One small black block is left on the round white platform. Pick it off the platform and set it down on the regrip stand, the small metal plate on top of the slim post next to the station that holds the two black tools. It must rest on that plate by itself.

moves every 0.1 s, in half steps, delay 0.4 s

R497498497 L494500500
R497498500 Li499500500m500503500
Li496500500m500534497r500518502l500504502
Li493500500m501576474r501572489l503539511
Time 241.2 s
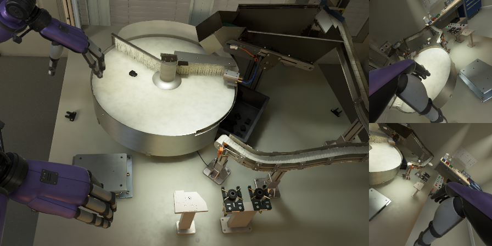C550 R449724348500600500599500510168t526482716i537682718m507683719r478684713l451681680e421665224 L414743509500600501401500488168t526518716i537318718m507317719r478316713l451319680e287745525

Li492500499m503592433r503602448l510593492
Li494500499m503563427r504583408l513603443
Lm503525451r503535422l508562421
Lm501506482r501505461l502515441
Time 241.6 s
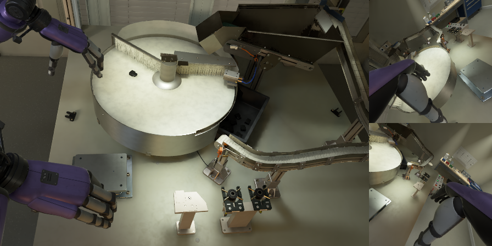C550 R449724348500600500599500510168t526482716i537682718m507683719r478684713l451681680e421665224 L414744509499600500401499488153t526519716i532318718m507361712r478348714l452333686e287745525

Lm500502489l500499479
Li500494498m500500492r501500497l502500496
Ll501500497
L499498502t500492501i500508500l500498495
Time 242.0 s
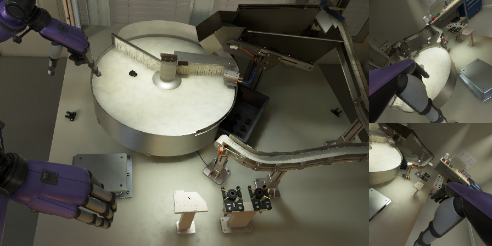C550 R449724348500600500599500511168t526482716i537682718m507683719r478684713l451681680e421665224 L414743509500600501401500488119t526519716i527324719m511424638r482430618l462434613e287745525

L503500505500498500500t500489502i500513501l500498496
L513506516500492500500t500485501i500512500
L524512528500488497500t500487500i500510499
L534518537500484497500t500490500i500511500
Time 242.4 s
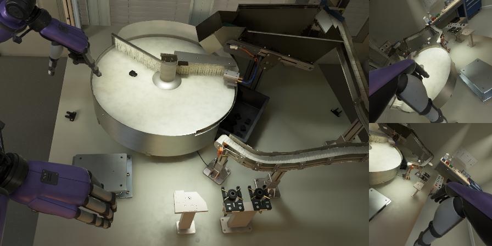C550 R449724348500600500599500510168t526482716i537682718m507683719r478684713l451681680e421665224 L414744509500600500401500488116t527516717i527324719m511424630r483430616l463433606e287745525

L539520543500482497500t499489500i499513500
L541520547501482496500t499488500i499513500
L543520549502480494500t500490500i500512500
L543520549502480494500t500490500i500512500
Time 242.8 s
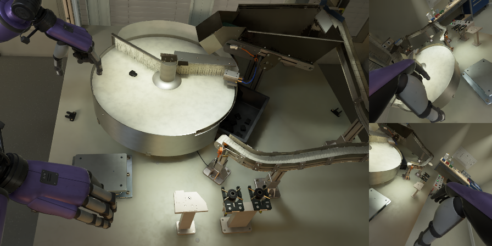C550 R449724348500600500599500510168t526482716i537682718m507683719r478684713l451681680e421665223 L420746515499600500402499480089t527498718i527342719m511424630r483430615l463432604e288742526

L543518549504480493500t500490500i500512500
L544520547504480493500t500490500i500512500
L544520547504480493500t500490500i500512500
L544522547505482491500t500490500i500505500
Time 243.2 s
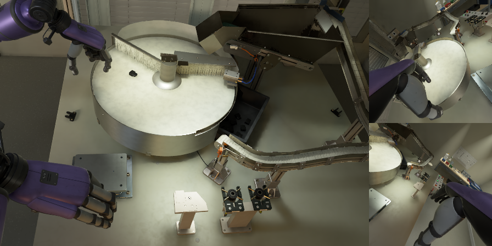C550 R449724348500600500599500510168t526482716i537682718m507683719r478684713l451681680e421665223 L430751526496600499406496466068t526485718i526359719m511424630r483430615l463432604e293736527

L544522547505482491500t500490500i500505500
L544524544504480493500t500490500i500504500
L544524544505480494500t500499500
L542526543505480494500t501491498i501513498m500500496r500499497l501499497
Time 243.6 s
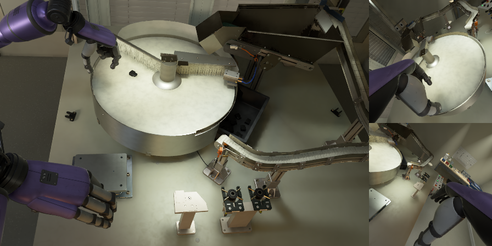C550 R449724348500600500599500510168t526482716i537682718m507683719r478684713l451681680e421665223 L441756537497600499412497453047t526472718i526372719m511424630r483430615l463432604e302737526

L541526542505480494500t500497500i500502500m500499500r499500500l501500500
L538526539505482494500t500489499i500507499m500500498r500500498l500500498
L533528535507482495500t500500501i499495501m500500503r500500502l500501501
L528528532507480495500m500500502l500500501
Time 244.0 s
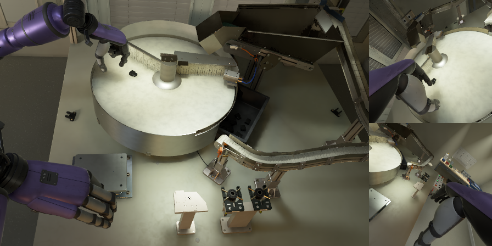C550 R449724348500600500599500510168t526482716i537682718m507683719r478684713l451681680e421665223 L451762547497600498420497440036t526464718i527378719m511424629r483430615l463431604e314740522

L527528527507480495500
L520528522507482495500
L516526518507482495500
L513522513504484495500
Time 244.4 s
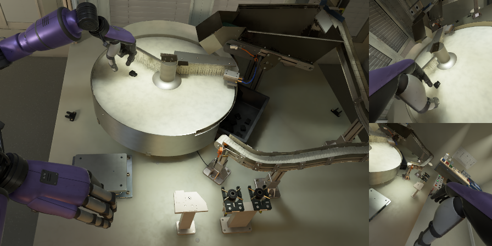C550 R449724348500600500599500510168t526482716i537682718m507683719r478684713l451681680e421665223 L459768556498600498430497429031t527459718i527377720m511424629r483430615l463432604e323743519

L506520508504490498500
L503516505504494498500
L500512503
L497508500
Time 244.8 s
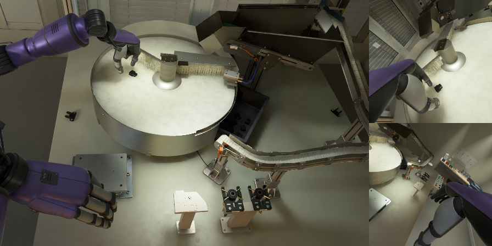C550 R449724348500600500599500510168t526482716i537682718m507683719r478684713l451681680e421665224 L464774561499600499440498420033t527460718i527376720m511424630r483430616l463432604e329745516

L497504500
hold
hold
hold
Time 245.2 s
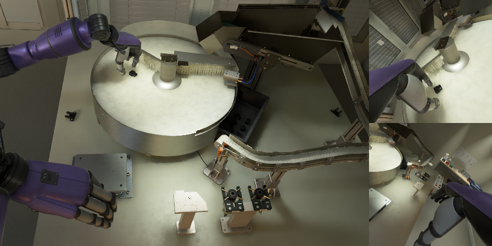C550 R449724348500600500599500511168t526482716i537682718m507683719r478684713l451681680e421665223 L465777562500600500442500418033t527460718i527376720m511424630r483430616l463432604e329746515

hold
L494498500
L493496499
hold
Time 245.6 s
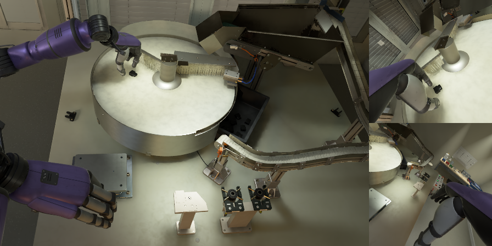C550 R449724348500600500599500510168t526482716i537682718m507683719r478684713l451681680e421665223 L465777562500600500442500418033t527460718i527376720m511424630r483430616l463432604e329746515

hold
hold
L497500500
L499502502
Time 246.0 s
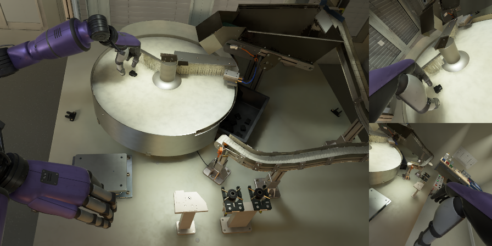C550 R449724348500600500599500511168t526482716i537682718m507683719r478684713l451681680e421665224 L464777562500600501442500418033t527460718i527376720m511424630r483430616l463432604e328746515

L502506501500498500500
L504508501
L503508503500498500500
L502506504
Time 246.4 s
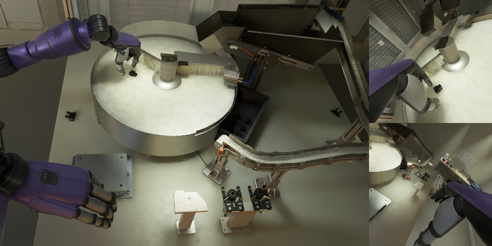C550 R449724348500600500599500511168t526482716i537682718m507683719r478684713l451681680e421665224 L465777562500600500442500418033t527460718i527376720m511424630r483430616l463432604e329746515

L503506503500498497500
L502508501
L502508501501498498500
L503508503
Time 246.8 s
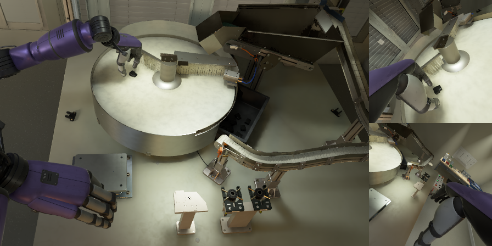C550 R449724348500600500599500510168t526482716i537682718m507683719r478684713l451681680e421665223 L466779563499600500443499418033t527460718i527376720m511424630r483430616l463432604e331747514

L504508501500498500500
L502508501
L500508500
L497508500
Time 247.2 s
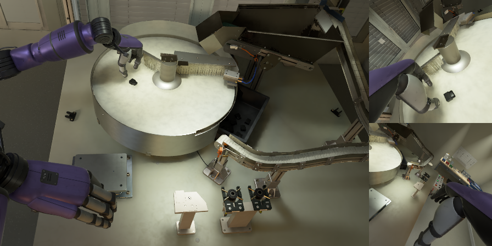C550 R449724348500600500599500510168t526482716i537682718m507683719r478684713l451681680e421665223 L468781563500600500444500417033t527460718i527376720m511424630r483430616l463432604e332747513

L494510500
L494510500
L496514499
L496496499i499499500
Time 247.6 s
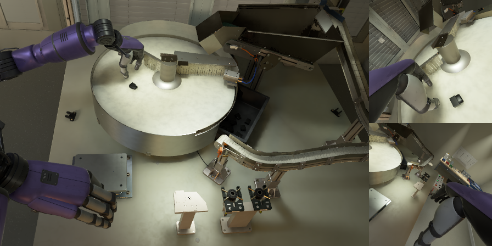C550 R449724348500600500599500511168t526482716i537682718m507683719r478684713l451681680e421665223 L468783564500600500445499417033t527460718i527376720m511424630r483430616l463432604e333748512

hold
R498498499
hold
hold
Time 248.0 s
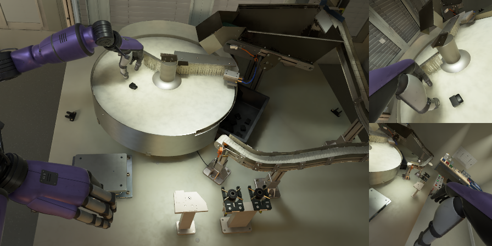C550 R449724348500600500599500510168t526482716i537682718m507683719r478684713l451681680e421665223 L468784563500600500445500417033t527460718i527376720m511424630r483430616l463432604e332748513

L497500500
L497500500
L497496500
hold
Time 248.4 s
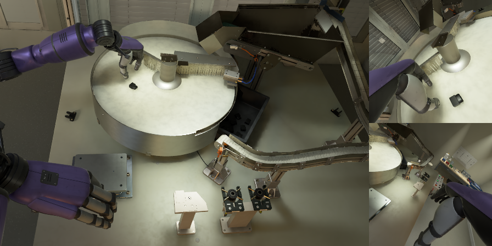C550 R449724347500600500599500510168t526482716i537682718m507683719r478684713l451681680e421665223 L468783563500600500445500417034t527460718i526376720m511424630r483430616l463432604e332748513

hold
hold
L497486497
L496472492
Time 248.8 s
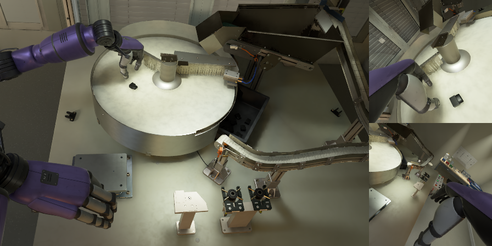C550 R449724347500600500599500510168t526482716i537682718m507683719r478684713l451681680e421665223 L468783564500600500445500417034t527460718i526376720m511424630r483430616l463432604e332748513

L499456470
L504454449
L507470433500502500500
L508492426499506502500
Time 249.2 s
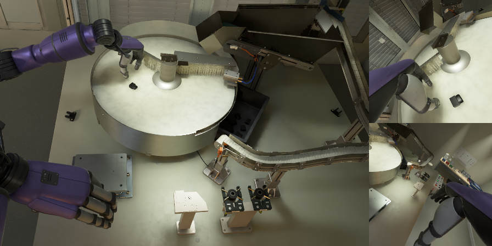C550 R449724348500600500599500511168t526482716i537682718m507683719r478684713l451681680e421665223 L468781563500600500445500417034t527460718i526376720m511424630r483430616l463432604e333747513

L507512430497506503500
L505518444497504503500
L503518466497504503500
L499512486
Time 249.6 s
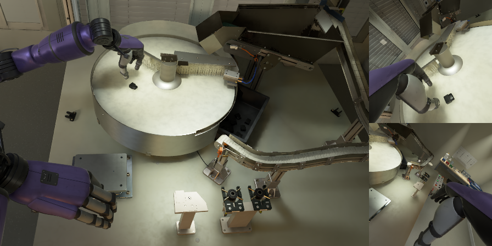C550 R449724347500600500599500510168t526482716i537682718m507683719r478684713l451681680e421665223 L470774549502600501443502418034t527460718i526376720m511424630r483430616l463432604e334749511

hold
L497500500
hold
hold
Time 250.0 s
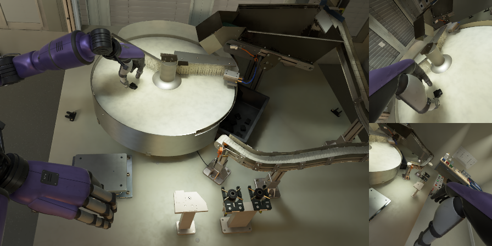C550 R449724347500600500599500510168t526482716i537682718m507683719r478684713l451681680e421665223 L472778541500600502442502419034t527460718i526376720m511424630r483430616l463432604e335752509

hold
L497504500
L497508500
L496510499
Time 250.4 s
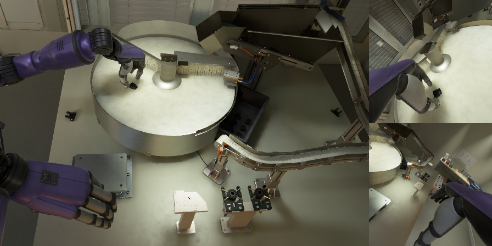C550 R449724347500600500599500510168t526482716i537682718m507683719r478684713l451681680e421665223 L472778541500600500441500419034t527460718i526376720m511424630r483430616l463432604e336752509

L496510499
L497508500
L498508499498502499500
L498510499e519500490
L497510500500500500500
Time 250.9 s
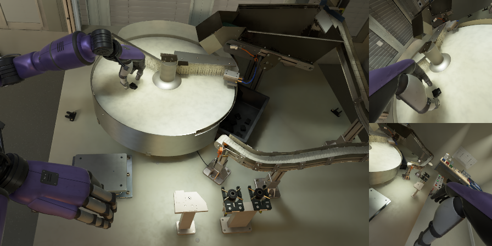C550 R449724347500600500599500511168t526482716i537682718m507683719r478684713l451681680e421665223 L471780541500600500441500419034t527460718i526376720m511424630r483430616l463432604e335753509

L494510500
L496510499
L496510499
R498498499 L496498499
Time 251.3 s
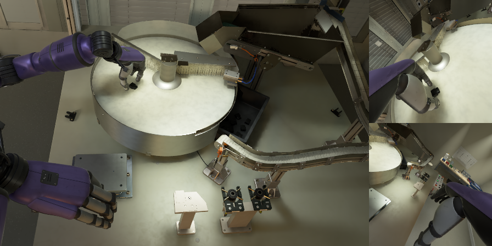C550 R449724347500600500599500510168t526482716i537682718m507683719r478684713l451681680e421665223 L472783541500600500441500420034t527460718i526376720m511424630r483430616l463432604e334753509

hold
R497500500
hold
L497498500
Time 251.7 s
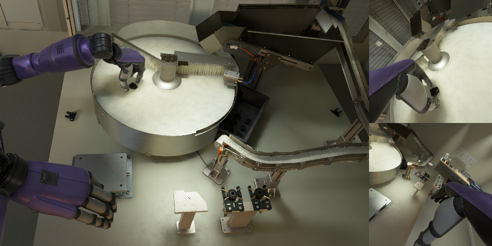C550 R449724347500600500599500511168t526482716i537682718m507683719r478684713l451681680e421665223 L471784541500600500441500419033t527459718i526376720m511424630r483430616l463432604e333753509

hold
hold
L497496500i500501500
hold
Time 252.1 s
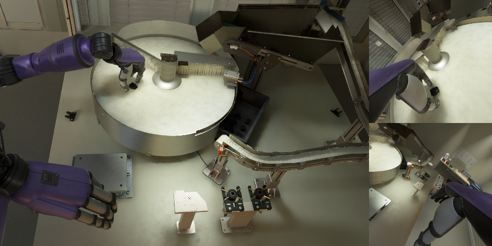C550 R449724347500600500599500510168t526482716i537682718m507683719r478684713l451681680e421665223 L471784541500600500441500419034t527460718i526376720m511424630r483430616l463432604e334753509

L497496500
hold
hold
Lt500498500i500502500
Lt500494500i500506500
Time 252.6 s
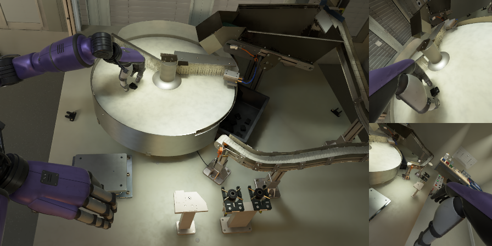C550 R449724347500600500599500510168t526482716i537682718m507683719r478684713l451681680e421665223 L472783541500600500441500419033t527460718i526376720m511424630r483430616l463432604e334753509

hold
Lt500494500i500506500
Lt499495500i499506500
Lt499495500i499506500
Lt500495500i500507500
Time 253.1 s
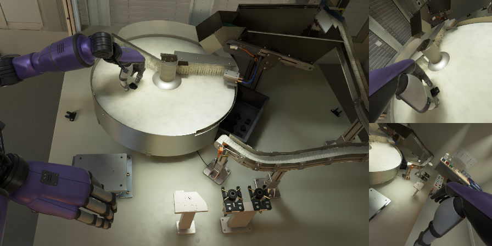C550 R449724347500600500599500510168t526482716i537682718m507683719r478684713l451681680e421665223 L472783541500600500441500419026t527455718i527380720m511424630r483430616l463432604e334753509

Lt500495500i501507500m499500500
Lt500495500i502507500
Lt500495500i502507500
Lt500495500i501507500
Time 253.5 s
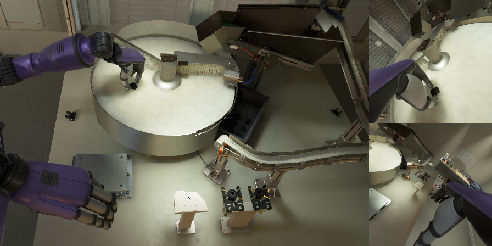C550 R449724347500600500599500510168t526482716i537682718m507683719r478684713l451681680e421665223 L472783541500600500441500419017t526449718i526387720m511424630r483430616l463432604e334753509

Lt500497499i500505498r500500499
Lt501492497i501509496m500500495r500499495l501499496
Lt501486495i501513495m500501494r500500495
Lm501500494r500500495l501499496
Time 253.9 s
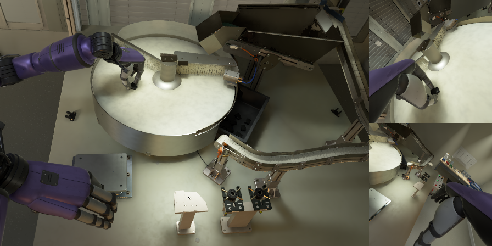C550 R449724347500600500599500510168t526482716i537682718m507683719r478684713l451681680e421665223 L472783541500600500441500419009t526444718i529394721m510424630r483430616l463432604e334753509

Lm501500494r500500495l501499496
Lm500500494r500499495l501499496
Lm500500495r499499495l501499496
Lm500500495r499499495l500499496
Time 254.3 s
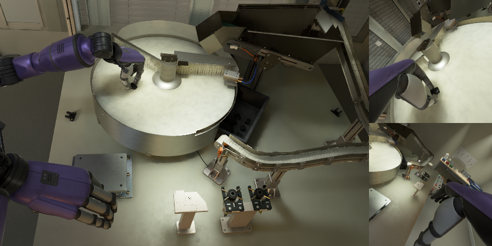C550 R449724347500600500599500510168t526482716i537682718m507683719r478684713l451681680e421665223 L472783541500600500441500419008t526444717i528396719m511424624r483429611l463430600e334753509

Lm500500495r499499495l500499496
L496494499t502486497m500500495r500499495l500499496
L497486500m500499495r500498496l500499496
L500470497
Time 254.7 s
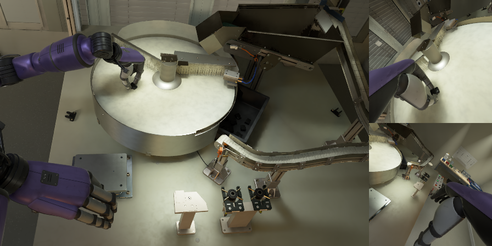C550 R449724347500600500599500510168t526482716i537682718m507683719r478684713l451681680e421665223 L472783541500600500441500419008t526444717i528396719m511424617r483429604l463429594e334753509

L499450492m500498497r499498498
L506436474500502500500r499497499
L515430450500506500500
L528442427500510500500
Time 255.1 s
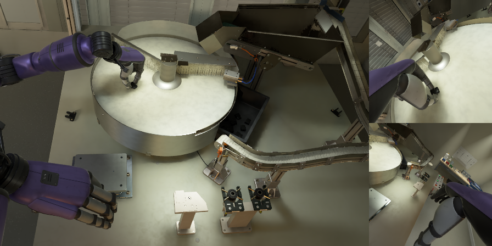C550 R449724347500600500599500510168t526482716i537682718m507683719r478684713l451681680e421665223 L472780541500600500441500419009t526444718i528395719m512423611r483427599l462427590e335752509

L535458409500512503500
L538476402500514503500
L541486398500514500500e567498454
L539494397500514500500
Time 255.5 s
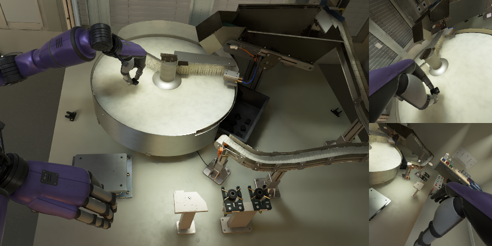C550 R449724347500600500599500510168t526482716i537682718m507683719r478684713l451681680e421665223 L476767531501600500438501422010t526444718i528395719m512421609r482425598l461427589e342749507

L538496399498514499500
L539496397497516500500
L536498397497516500500
L538498399498514499500
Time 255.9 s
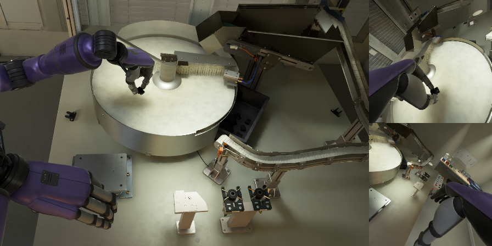C550 R449724347500600500599500510168t526482716i537682718m507683719r478684713l451681680e421665223 L485763509500600501430501428010t526444718i528395719m512421609r482425598l461427589e353749500

L538498399497514497500e553498446
L537496400497514497500
L537494400500514497500
L536498397500514497500
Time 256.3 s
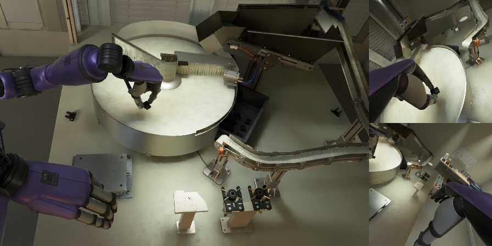C550 R449724347500600500599500510168t526482716i537682718m507683719r478684713l451681680e421665223 L494763486499600501423500437009t526444718i528395719m512421609r482425598l461427589e363750490

L538498399498514496500
L537498400497514497500
L537498400497514497500
L538496399498514496500e544488438
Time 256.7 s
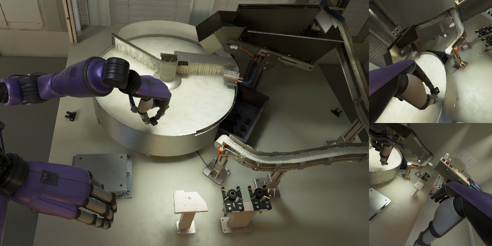C550 R449724347500600500599500510168t526482716i537682718m507683719r478684713l451681680e421665223 L504763464499600501416499445009t526444718i528395719m512421609r482425598l461427589e373749480

L536496397500514494500
L537496400500514494500
L537496400498514496500
L537496400498514496500
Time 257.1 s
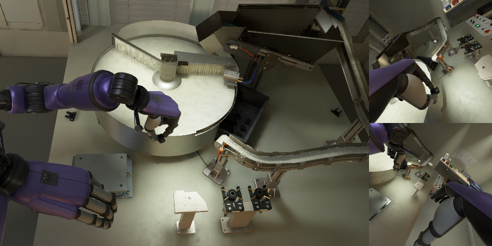C550 R449724347500600500599500510168t526482716i537682718m507683719r478684713l451681680e421665223 L513763441498600500411498454009t526444718i528395719m512421609r482425598l461427589e383747467

L537498400500514494500
L537502400500514494500
L537508400498512493500e528484429
L533520405498512493500
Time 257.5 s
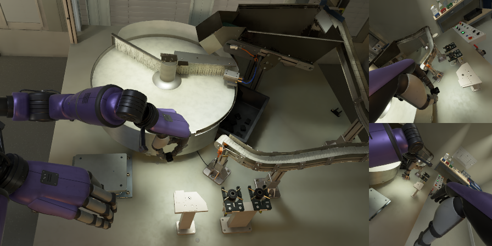C550 R449724347500600500599500510168t526482716i537682718m507683719r478684713l451681680e421665223 L522763419497600500407498464009t526444718i528395719m512421609r482425598l461427589e391743453

L529530415498512493500
L524542431498510493500
L517552452498508490500
L507550472496504492500
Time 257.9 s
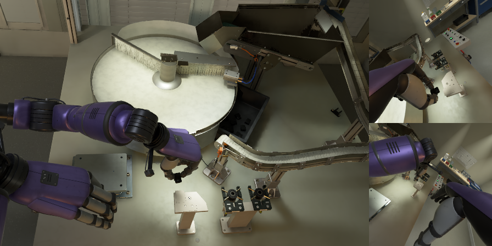C550 R449724347500600500599500510168t526482716i537682718m507683719r478684713l451681680e421665223 L531765397497600501403497474009t526444718i528395719m512421609r482425598l461427589e398739439

L501544490
L498528499
L497516500
hold
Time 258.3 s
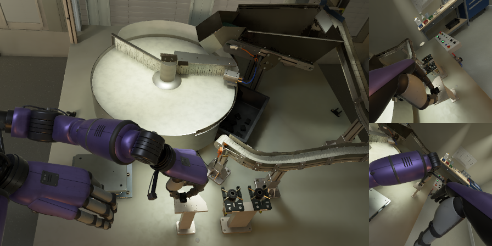C550 R449724347500600500599500510168t526482716i537682718m507683719r478684713l451681680e421665223 L536776385498600501402498481009t526444718i528395719m512421609r482425598l461427589e399741431

hold
hold
L497498500
hold
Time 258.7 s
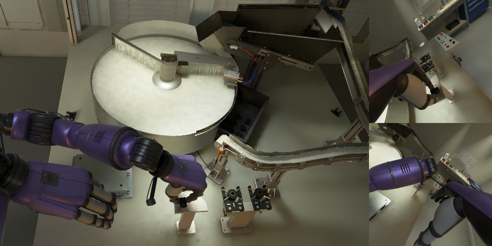C550 R449724347500600500599500511168t526482716i537682718m507683719r478684713l451681680e421665223 L536781385500600500402500480009t526444718i528395719m512421609r482425598l461427589e397745431

L502502501
L503504503
L503504503
L505504504
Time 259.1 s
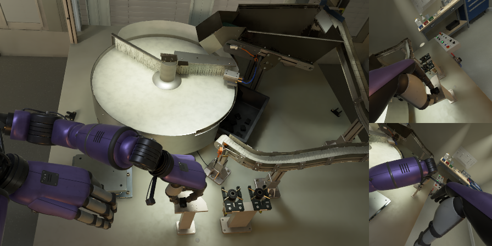C550 R449724347500600500599500510168t526482716i537682718m507683719r478684713l451681680e421665223 L536781385500600500402500480009t526444718i528395719m512421609r482425598l461427589e397745431

L502504501
L498506499
L496508499
L496510499
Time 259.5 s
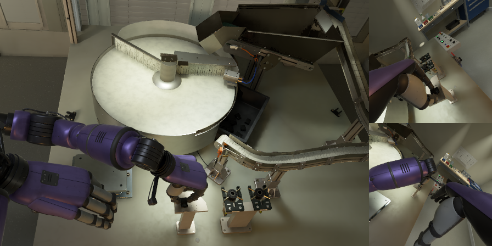C550 R449724347500600500599500510168t526482716i537682718m507683719r478684713l451681680e421665223 L538782386499600500402499480009t526444718i528395719m512421609r482425598l461427589e398745431

L497508500
L497508500
L497510500
R498500499 L494498500
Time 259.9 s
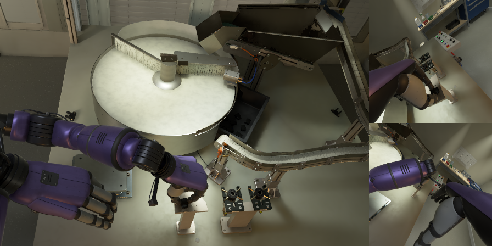C550 R449724347500600500599500510168t526482716i537682718m507683719r478684713l451681680e421665223 L538784385500600499402500480009t526444718i528395719m512421609r482425598l461427589e397746431

R498500499 L497496500
hold
hold
L496498499
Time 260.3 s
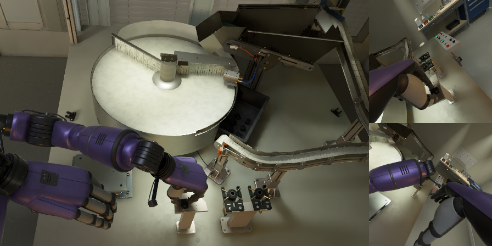C550 R449724347500600500599500511168t526482716i537682718m507683719r478684713l451681680e421665223 L538785386500600499402500480009t526444718i528395719m512421609r482425598l461427589e397747431

hold
hold
hold
L498496499
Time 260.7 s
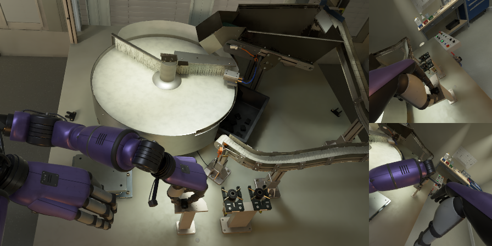C550 R449724347500600500599500510168t526482716i537682718m507683719r478684713l451681680e421665223 L538785385500600499402500480009t526444718i528395719m512421609r482425598l461427589e397747431

hold
L497496500
hold
hold
Lt501487496i501510497l500499500
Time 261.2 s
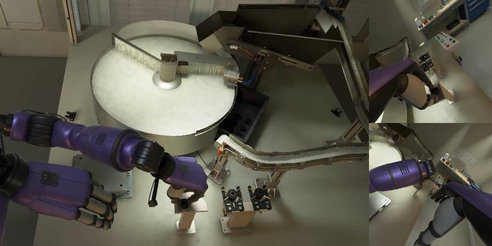C550 R449724347500600500599500510168t526482716i537682718m507683719r478684713l451681680e421665223 L538785385500600499402500480009t526444718i528395719m512421609r482425598l461427589e397746431

Lt501494499i501505499l500499500
Lt500501500i500499500l500501500
Lt500502500i500499500l501501500
Lt500503500i499498500
Lt500504500i499497500l501500500
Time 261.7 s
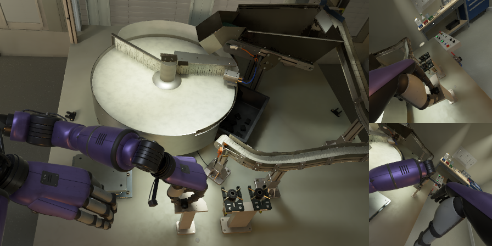C550 R449724347500600500599500510168t526482716i537682718m507683719r478684713l451681680e421665223 L538785386500600499402500480010t526444717i528395719m512421609r482424598l461426589e397747431

Lt500509500i499490500m500501503r500501503l501501503
Li499489500m500502512r500504510l502503509
Lm500501509r500502506l501502506
Lm500504508r501505507l502504506
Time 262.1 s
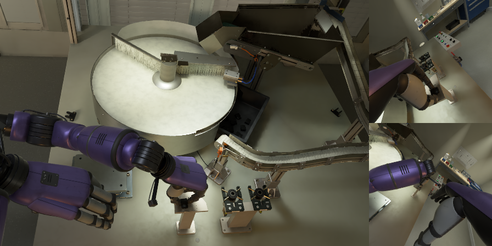C550 R449724347500600500599500510168t526482716i537682718m507683719r478684713l451681680e421665223 L538785386500600499402500480015t526448718i527392720m512421609r482424598l461427589e397746431

Lm499503507r501503506l501503505
Lm499502507r501503506l501502505
Lr500500504l501500503
L496490499m500499503r499499503l501499502
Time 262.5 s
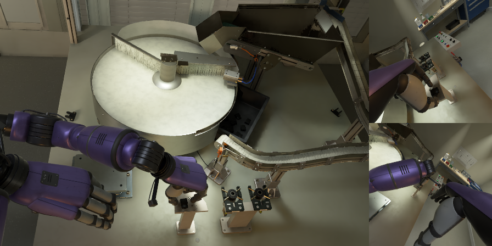C550 R449724347500600500599500510168t526482716i537682718m507683719r478684713l451681680e421665223 L538785386500600499402500480026t526455718i526381720m512424620r483428607l462431597e397746431

L496480499m500498503l501499502
L493458499r499499502l500499502
L486436501m500498502
L469418503m500499502r500500501
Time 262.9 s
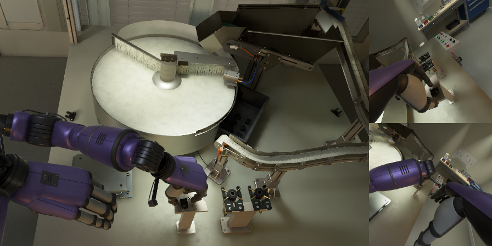C550 R449724347500600500599500510168t526482716i537682718m507683719r478684713l451681680e421665223 L538784385500600499402500480026t526455718i526380720m511426627r483431613l463433602e397746431

L449410504
L440422507
L437444507e503484513
L451468506e505480509
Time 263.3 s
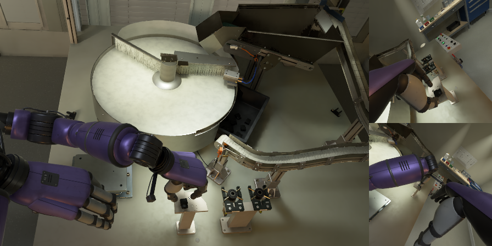C550 R449724347500600500599500511168t526482716i537682718m507683719r478684713l451681680e421665223 L535772386501600499402501480027t526455718i526380720m511424629r482430615l463432604e398744433

L472484502501502508500e509472502
L489494501e513470490
Le514474483
L497496500
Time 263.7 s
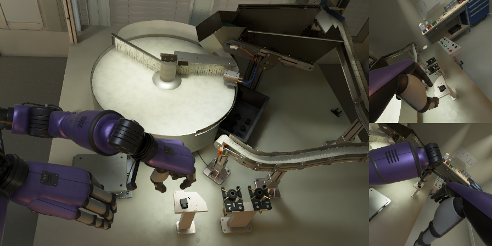C550 R449724347500600500599500511168t526482716i537682718m507683719r478684713l451681680e421665223 L522759387504600499402504480027t526455718i526380720m511424630r483430616l463432604e395745441

hold
hold
hold
hold
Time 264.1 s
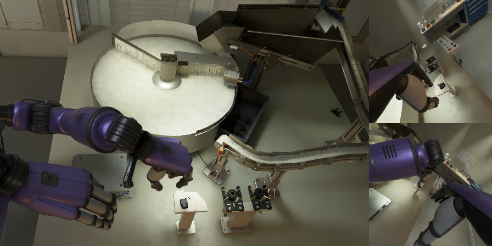C550 R449724347500600500599500510168t526482716i537682718m507683719r478684713l451681680e421665223 L521759387500600500402500481027t526455718i526380720m511424630r483430616l463432604e396742442

Li500501500m499499500
hold
hold
Li500501500
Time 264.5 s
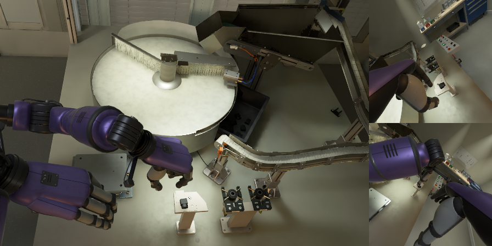C550 R449724347500600500599500510168t526482716i537682718m507683719r478684713l451681680e421665223 L521758387500600500402500481027t526455718i526380720m511424630r483430616l463432604e396742442

hold
Lm499500501
Li500501500
hold
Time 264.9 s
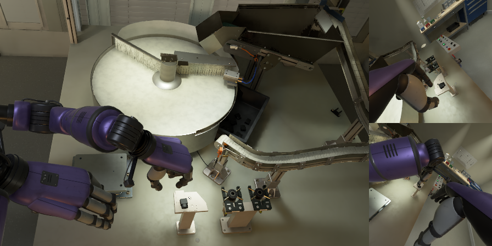C550 R449724347500600500599500510168t526482716i537682718m507683719r478684713l451681680e421665223 L521758387500600500402500481027t526455718i527380720m511424629r483430616l463432604e396742442

Li501501499
Lm499500500
hold
Lm499500500
Lm499500500
Li500499500m498500500
hold
Li501499500
Li501499501m498500500
Li502499501
Li499500500
Li499500499m499500500
Lm499500500
Li500499500m498500500
hold
Lm498500500
Li500501500
Lm498500500
Li500501500
Lm498499500
Li500499500
Li499500500
Li499500500
Lm499500501
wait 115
done
